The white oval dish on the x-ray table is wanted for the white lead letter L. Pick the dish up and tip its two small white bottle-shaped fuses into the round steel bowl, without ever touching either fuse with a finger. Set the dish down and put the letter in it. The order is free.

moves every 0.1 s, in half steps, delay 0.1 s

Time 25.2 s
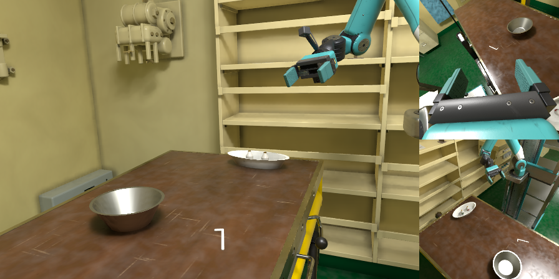C513 R563512476436540434432511573094e624436488

hold
R497508504502502498500
R494522511502504498500
R491534519507510495500
R488542525514516490490
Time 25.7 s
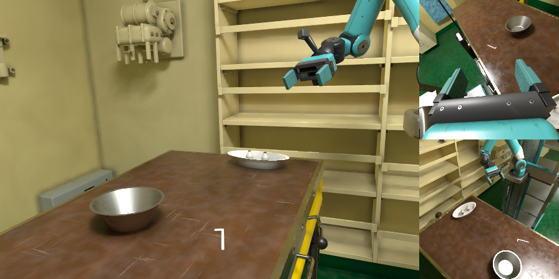C513 R562517479434542438435511575094e623437490

R488544525518518486500
R488548529521522483489
R488546529523524481500
R488546527525524481488
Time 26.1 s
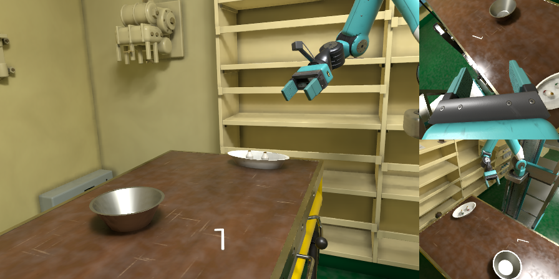C513 R559527484432558455449506586073e621435487

R490546529523524481500
R491546531523524481489
R492546529523524481500
R492546529523524481489
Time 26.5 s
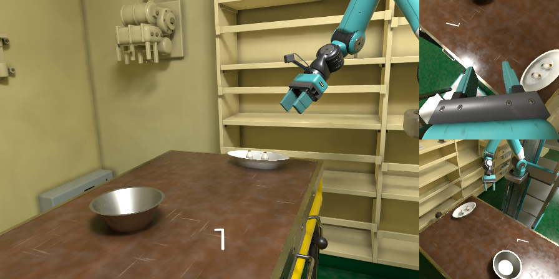C513 R557537491435573478464497593050e617434482

R492546529523524481500
R491546531523524481489
R492544529523524481500
R494544529523524481495
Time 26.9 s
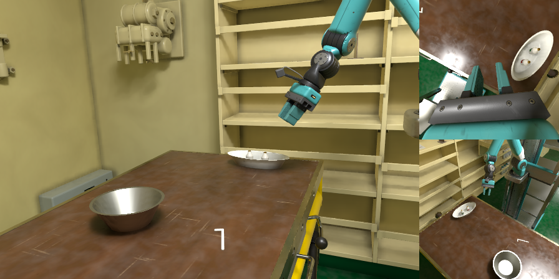C513 R556545496443582499478486597028e612435480

R494544529523524481500
R493546531523524481500
R494544529523524481500
R496542530521524481500
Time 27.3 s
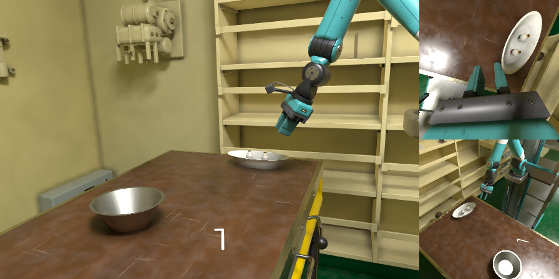C513 R554555503456587521492472596023e602438477

R496544530521524481500
R496544530523524481500
R496542528523522483500
R496540528518520485500
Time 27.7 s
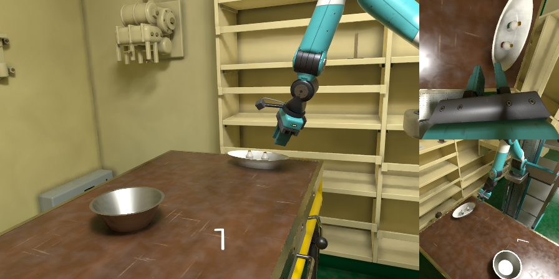C513 R553565510474586544504456590023e585448473

R498538526514518488500
R497532520507512493500
R498522512
R499510506502502500500
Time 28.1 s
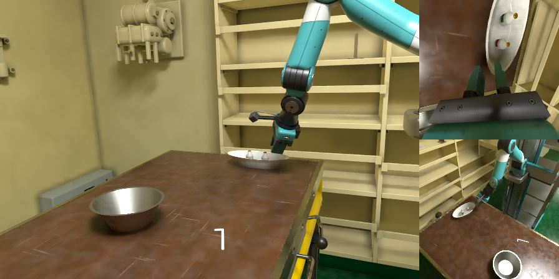C513 R552571514484584551509450586023e578455472

hold
R500500500500500500500
hold
hold
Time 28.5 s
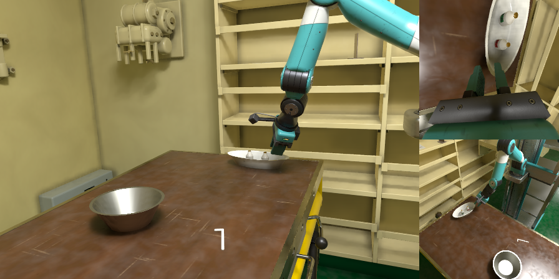C513 R552572515484584552510449586023e577457473

R497508504
R497522510
R493536519
R492546527
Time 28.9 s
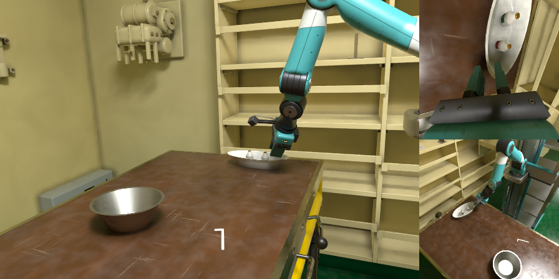C513 R552576517484584552510449586023e575460475

R492546527
R495536521
R496524516
R496518512
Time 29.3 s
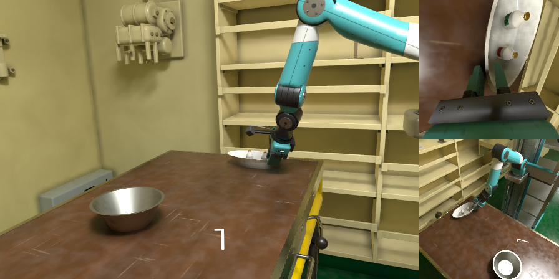C513 R550583521484584551510449586023e573467479

R497512508
hold
hold
R500500498500500500477
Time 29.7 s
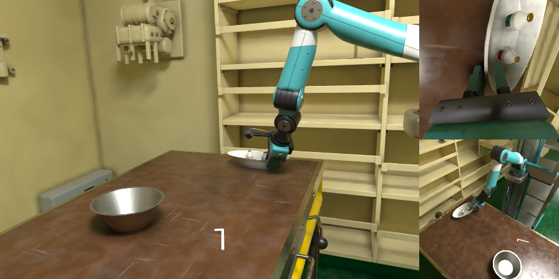C513 R550585523484584551510449586023e572470481

hold
hold
R502500500
hold
R500492500
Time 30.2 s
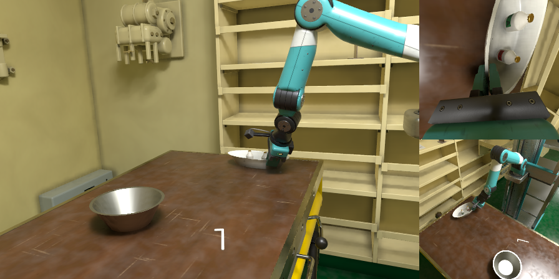C513 R550585523484584551510449586007e572469481

R496478497
R485462490500498500500
R473450478502494500500
R457442461502484500500
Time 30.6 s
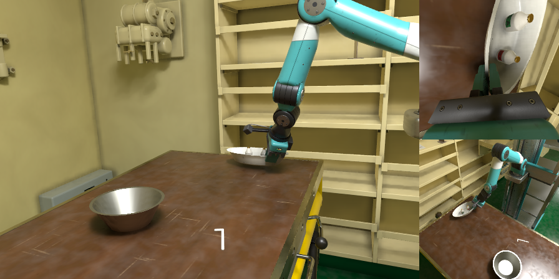C513 R548580521484585551509450586007e573466480

R443444447502474500500
R434450438500466502500
R432458429500462502500
R432462425502462502500
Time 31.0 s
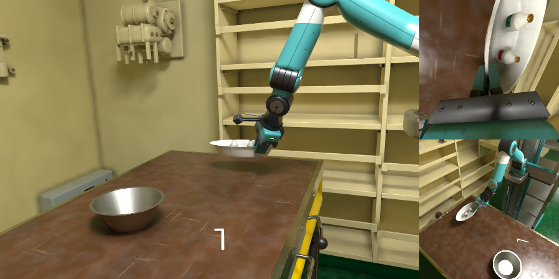C513 R536569509474585546491450586007e576457470

R433468421502464500500
R435472418500464500500
R440474416500464502500
R442478415500462500500
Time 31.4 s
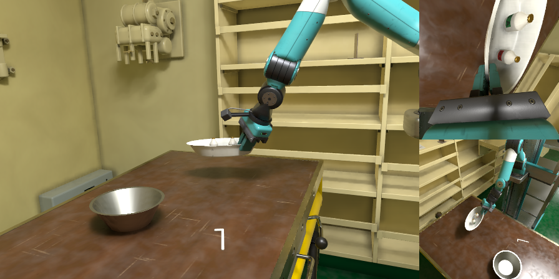C513 R522563492462585538468450580007e576453461

R448480416501464494500
R455484423502468486500
R460486425505470482500
R464490428507470479500
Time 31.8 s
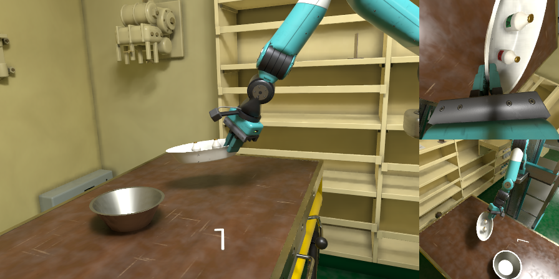C513 R510559473461588527442454567007e575452451

R468492431507472479500
R466492428506474485500
R465494432503478492500
R470496441503484496500
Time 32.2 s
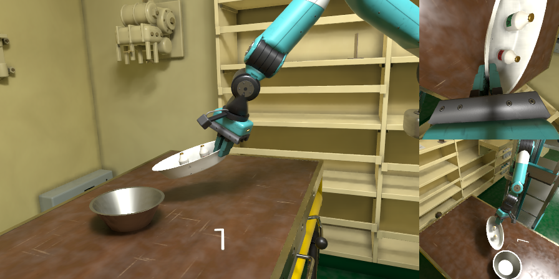C513 R503558458467591525425459552007e572455443

R476498456
R487498476500498500500
hold
R498498498
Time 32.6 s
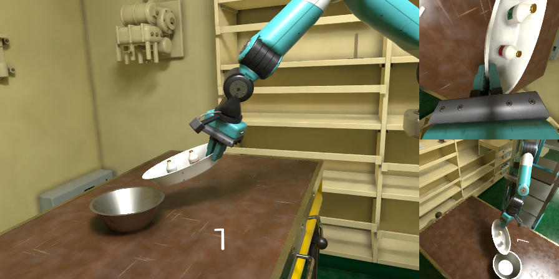C513 R500557452468592524423460549007e571457439

R500498500500500502500
hold
R497494504502498500500
R495490509505494495500
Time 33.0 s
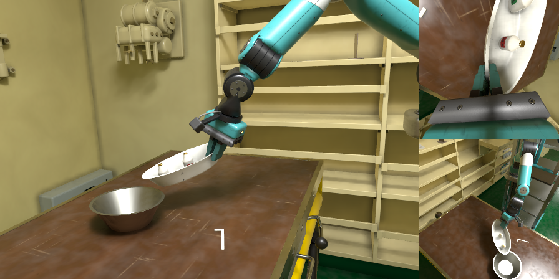C513 R500557452468592524423460549007e571457439

R487482518508490489500
R480476525513484484500
R472470526517480482500
R464468525521478481500
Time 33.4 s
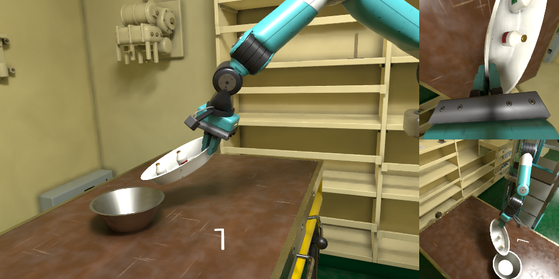C513 R497553456475593527415465539007e570458440

R458468524525478483500
R457472518526476486500
R458476512528476490500
R458480508529476492500
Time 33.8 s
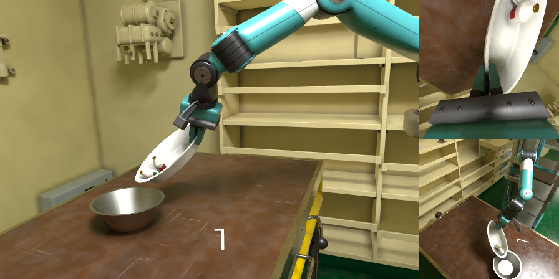C513 R487547461481589542405472515007e564469436

R459482502531476494500
R464484499533476499500
R466488497532474503500
R470490496530474504500
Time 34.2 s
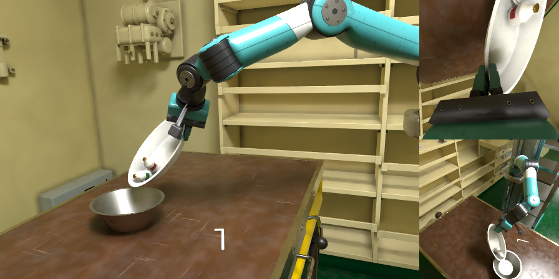C513 R480544461475580555404474495007e561477431

R473492494529474506500
R477494493529474508500
R479496493529474508500
R481496493527474510500
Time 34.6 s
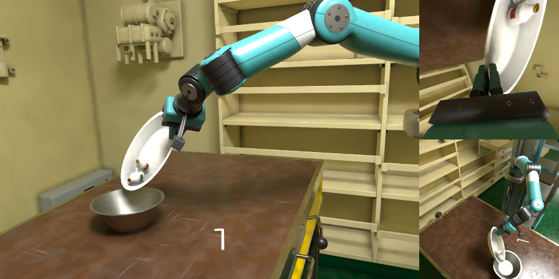C513 R475543460461565565408474471007e560481427

R483500491527474510500
R486502488529474510500
R486500486529474508500
R486496484529476506500
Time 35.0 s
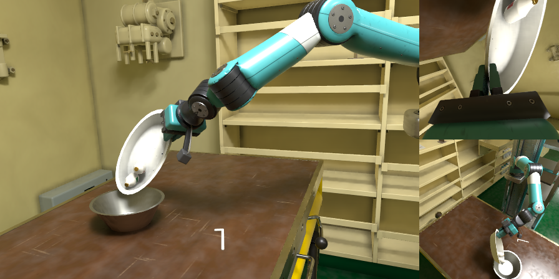C513 R471543457442546568419477446007e561482424

R488492482529476506500
R491490478531476507500
R495486479531478509500
R497490479531478511500
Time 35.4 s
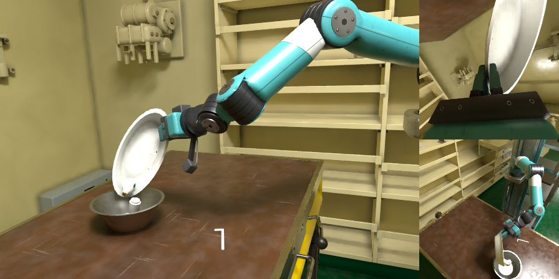C513 R469541454431530565429486431007e561483422

R499492480529478510500
R501496480525480510500
R502496484519484509500
R501498492515490506500
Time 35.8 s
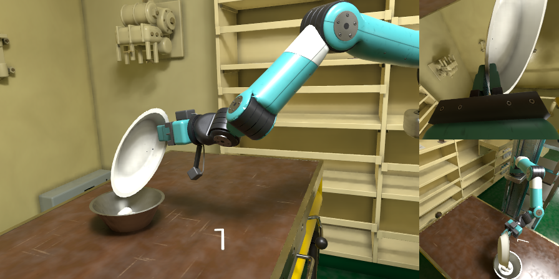C513 R469540449419511557442497419007e561486420

R501498496510494503500
R500500498
hold
hold
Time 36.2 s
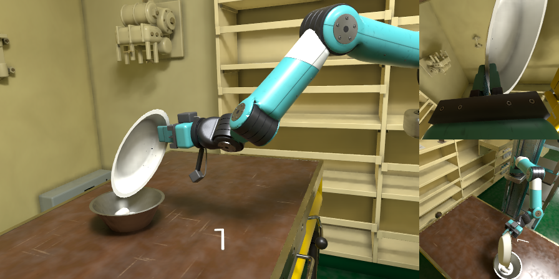C513 R469540449417508556444500417007e560487419

hold
R509488505496502499500
R520476513492504499500
R532474519486508496500
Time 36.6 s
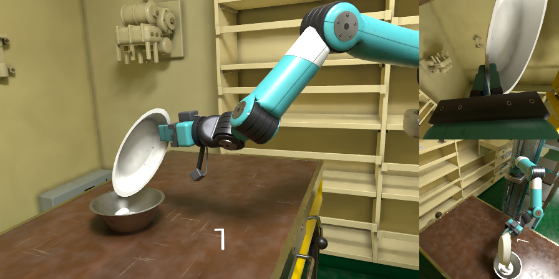C513 R470538449418509556443499418007e561485420

R537486524479510491500
R541494524473514490500
R543502526469516489500
R543510523467516489500
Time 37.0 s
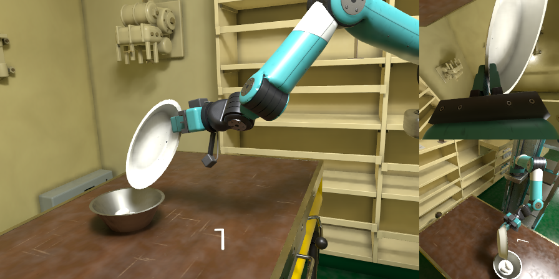C513 R478536454424524560437490423007e565474422

R543512523467516489500
R541516522467516491500
R543518523467516493500
R542522518467516493500
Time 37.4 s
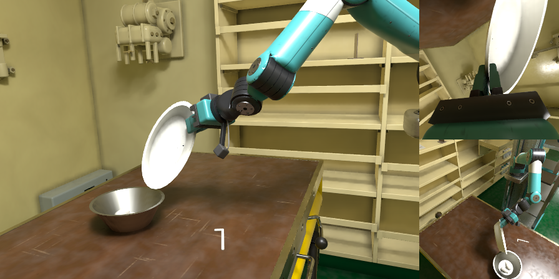C513 R488540460434546559426476437007e570462427

R540524518467518493500
R538526516466518495500
R538526516466516497500
R538528514466516499500
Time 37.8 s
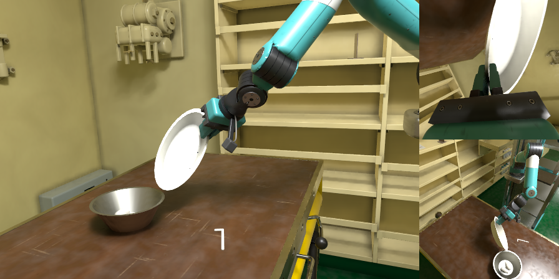C513 R496545463443561555419467452007e572458431

R536528513468516499500
R537530511466516499500
R535530511466516499500
R533534511465516501500
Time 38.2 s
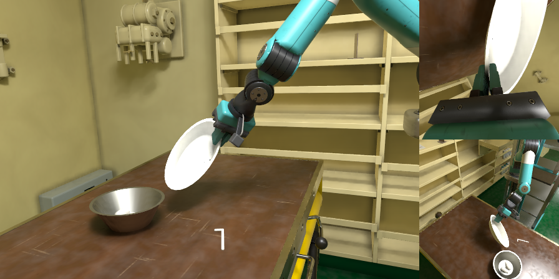C513 R505552466450576542413458474007e575453439

R533534509465516503500
R531534509465516503500
R527534506467514505500
R527538506467516505500
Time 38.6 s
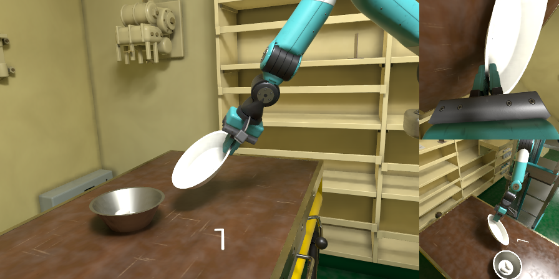C513 R511559468452583528413452495007e575452447

R527538506467516505500
R523540505467514507500
R522540503466516509500
R520542501468516509500
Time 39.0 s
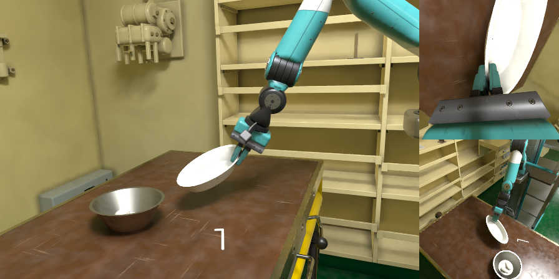C513 R516568469451586513416449518007e574455456

R518542503470514510500
R516546502475512508500
R514548502481510507500
R510542501
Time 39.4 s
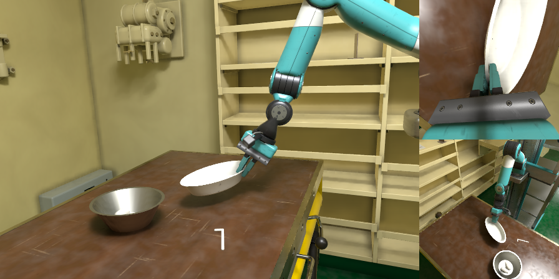C513 R519577469447585502421449534007e571460463

R508534503
R502524500
R502518500
R500514500
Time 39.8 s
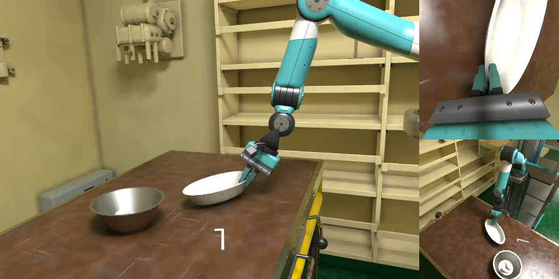C513 R520584469446584501422449536007e568466466

R500510500
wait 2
R500500500
hold
R500500500498500500517
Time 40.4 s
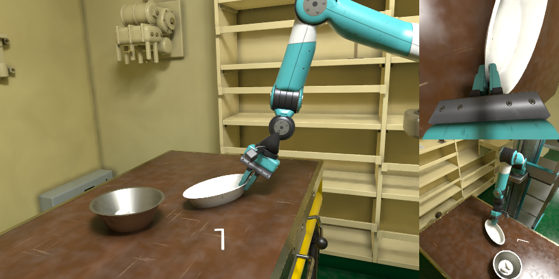C513 R520585469446584501422449536007e567468466

hold
hold
hold
R502498500
R510486499
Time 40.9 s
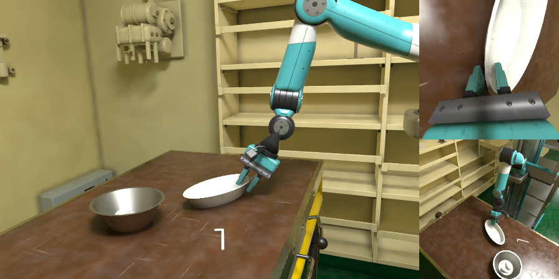C513 R520585469446584500422449536024e567468467

R517470496
R515452482498496498500
R505444464495492495500
R483450439488484488500
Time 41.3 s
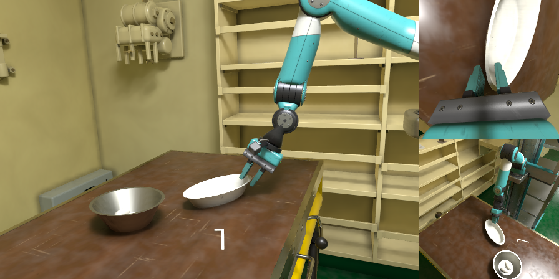C513 R523578467447585499420450535024e572460464

R462464418481478481500
R451478406479476479500
R450488402479476477500
R454496402481476477500
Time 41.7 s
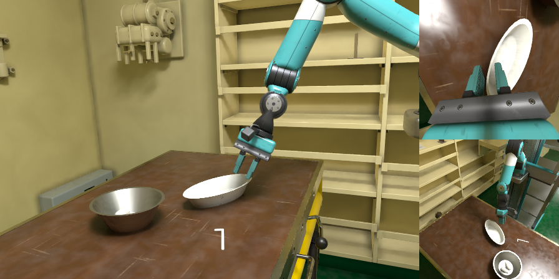C513 R515571449460590480410466528024e571459457

R458502401483478475500
R463508395484478473500
R468514398486478474500
R475522407487480476500
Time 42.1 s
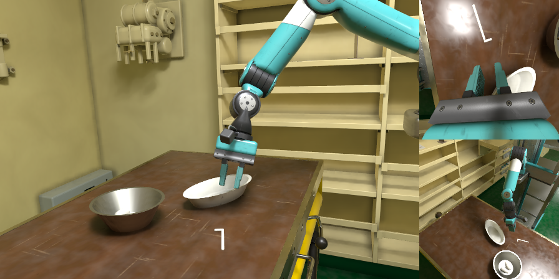C513 R508572431479592466403484517024e566465451

R481528422491484480500
R488532446494488487500
R494528469497494493500
R498516488498498498500
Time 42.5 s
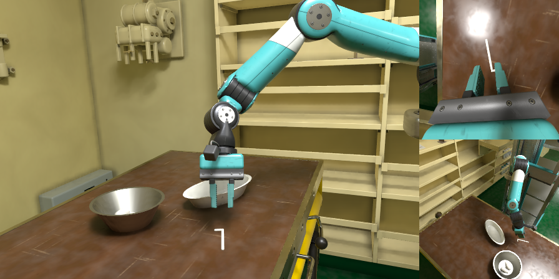C513 R503578413498591458400500504024e558481444

hold
R500500500
hold
R500502500
R499512496
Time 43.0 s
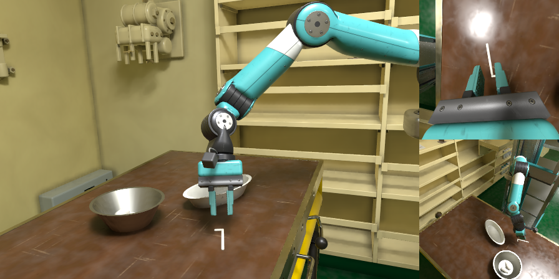C513 R503579412499591458400500504024e558482444

R497526490
R498536484
R499536482
R500530486
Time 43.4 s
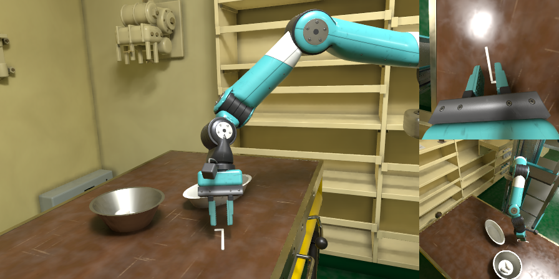C513 R503585410499591458400501504024e557486442

R499522490
R499518492
R499512494
hold
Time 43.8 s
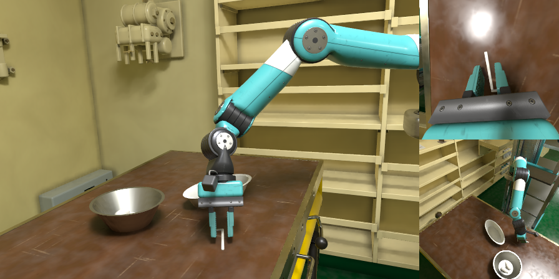C513 R503589408499591458400500504024e556490441

hold
R500502500500500500476
hold
hold
hold
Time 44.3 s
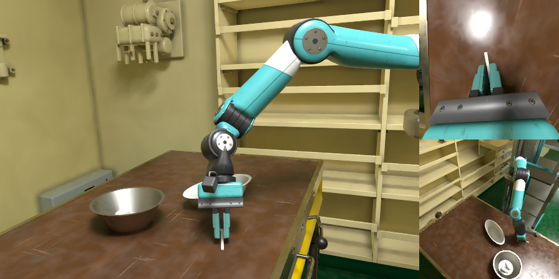C513 R502590408498591458400500504005e556490441

R500500498
R500486500
R500470502
R497454520500508500500
R494448538500516500500
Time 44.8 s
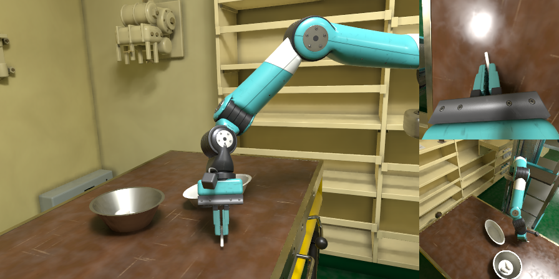C513 R502586408498591458400500505005e557486442

R492446557500524500500
R490454569502532500500
R491464575502536500500
R495472576500534500500
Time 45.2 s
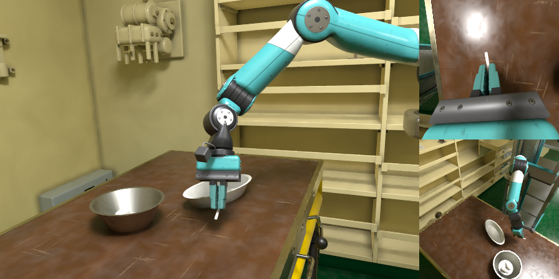C513 R501576419491591459402500521005e559478447

R496476580500534500500
R498480581500536498500
R503482579500536500500
R505486579500534500500
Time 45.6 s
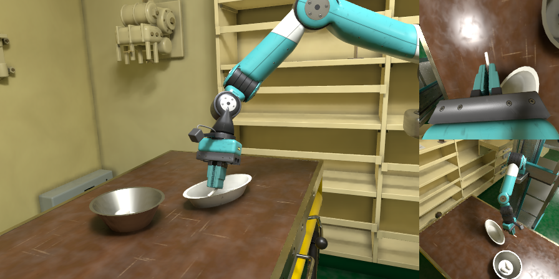C513 R500571436481591463411500546005e563471455

R506490580500534500500
R506498580500534500500
R510504568500530500500
R509512560500526500500
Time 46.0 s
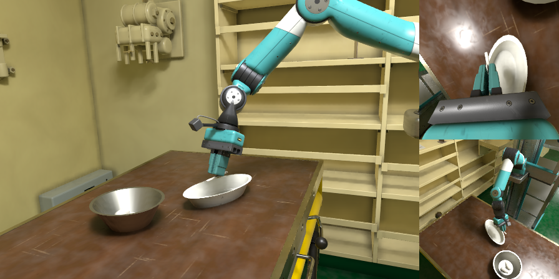C513 R501569452472591468425500566005e567467463

R508518542500518500500
R505522523500508500500
R503516510502504500500
hold
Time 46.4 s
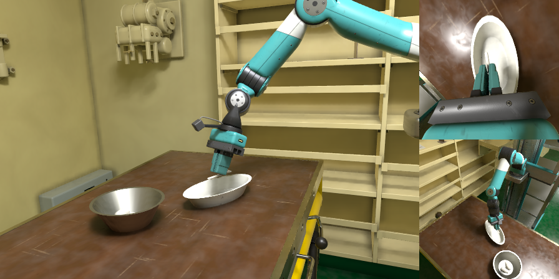C513 R503572462468591472435501576005e568468468

hold
hold
R500516500
R500532500
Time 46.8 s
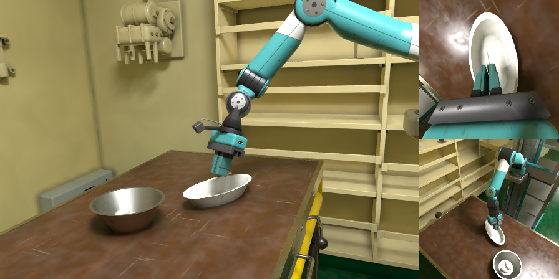C513 R503573462468591473436500577005e567469468

R500548500
R500552500
R500544500
R500532500
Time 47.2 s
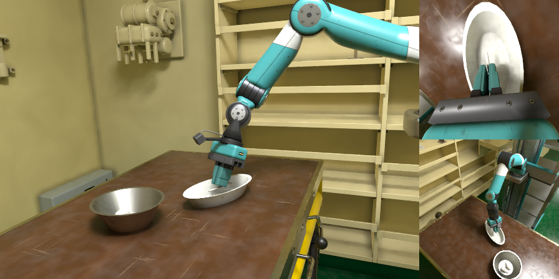C513 R503583462468591473436500577005e564476469

R500520500
R500516500
R500510500
R500508500
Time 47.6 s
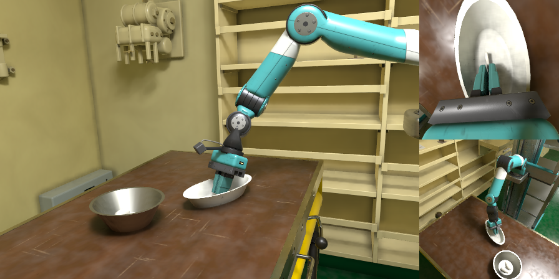C513 R503588462468591473436500577005e563479469

R500504500
hold
hold
hold
R500500500498500500519
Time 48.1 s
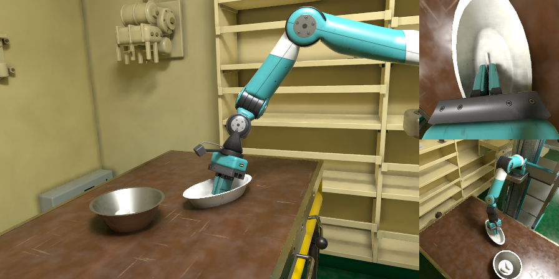C513 R503589462468591473436500577005e562480469

hold
R502500500500500500500
hold
R502492500
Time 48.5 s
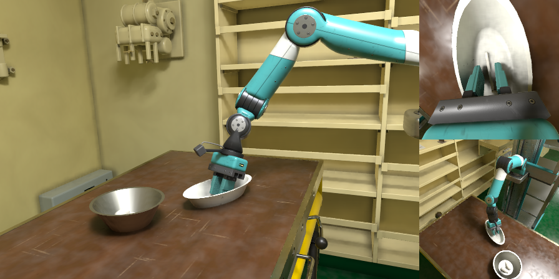C513 R503589462468591473436500577024e562480470

R502480502
R505460505
R509442509
R514426512500500500507
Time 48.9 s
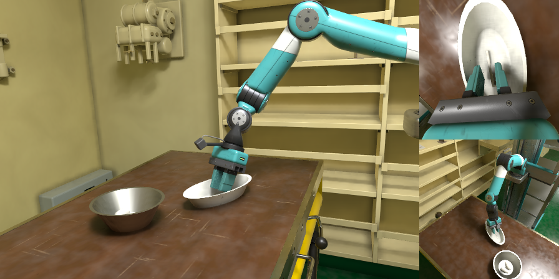C513 R504583463468591473436500577024e564476470

R520414517
R523416520500500500540
R523426520500500500540
R518446515500500500540
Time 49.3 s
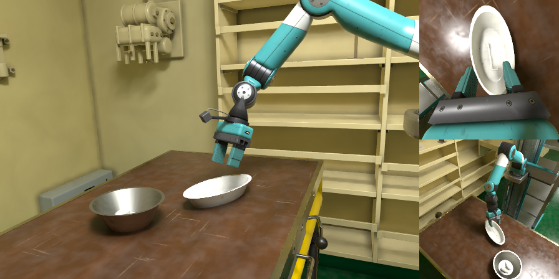C513 R509564467468591473436500577071e574460470

R514460512500500500523
R509476507
hold
hold
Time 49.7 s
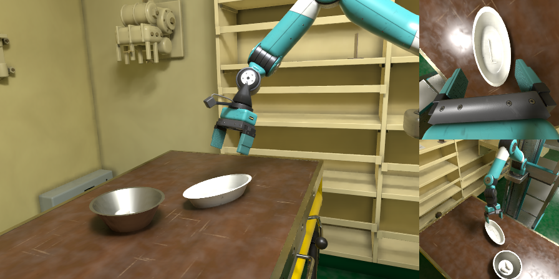C513 R511558469467591473436500577094e577456471

R500500500
hold
hold
hold
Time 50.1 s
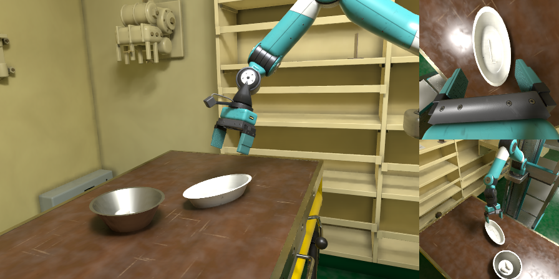C513 R511558469468591473436500577094e577456471

hold
hold
hold
hold
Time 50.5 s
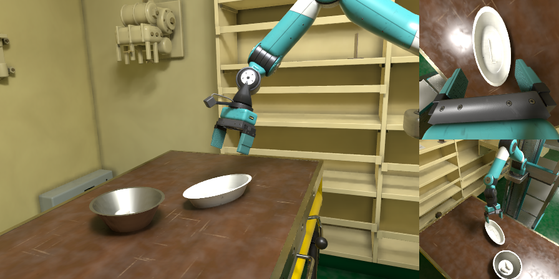C513 R511558469468591473436500577094e577456471

done
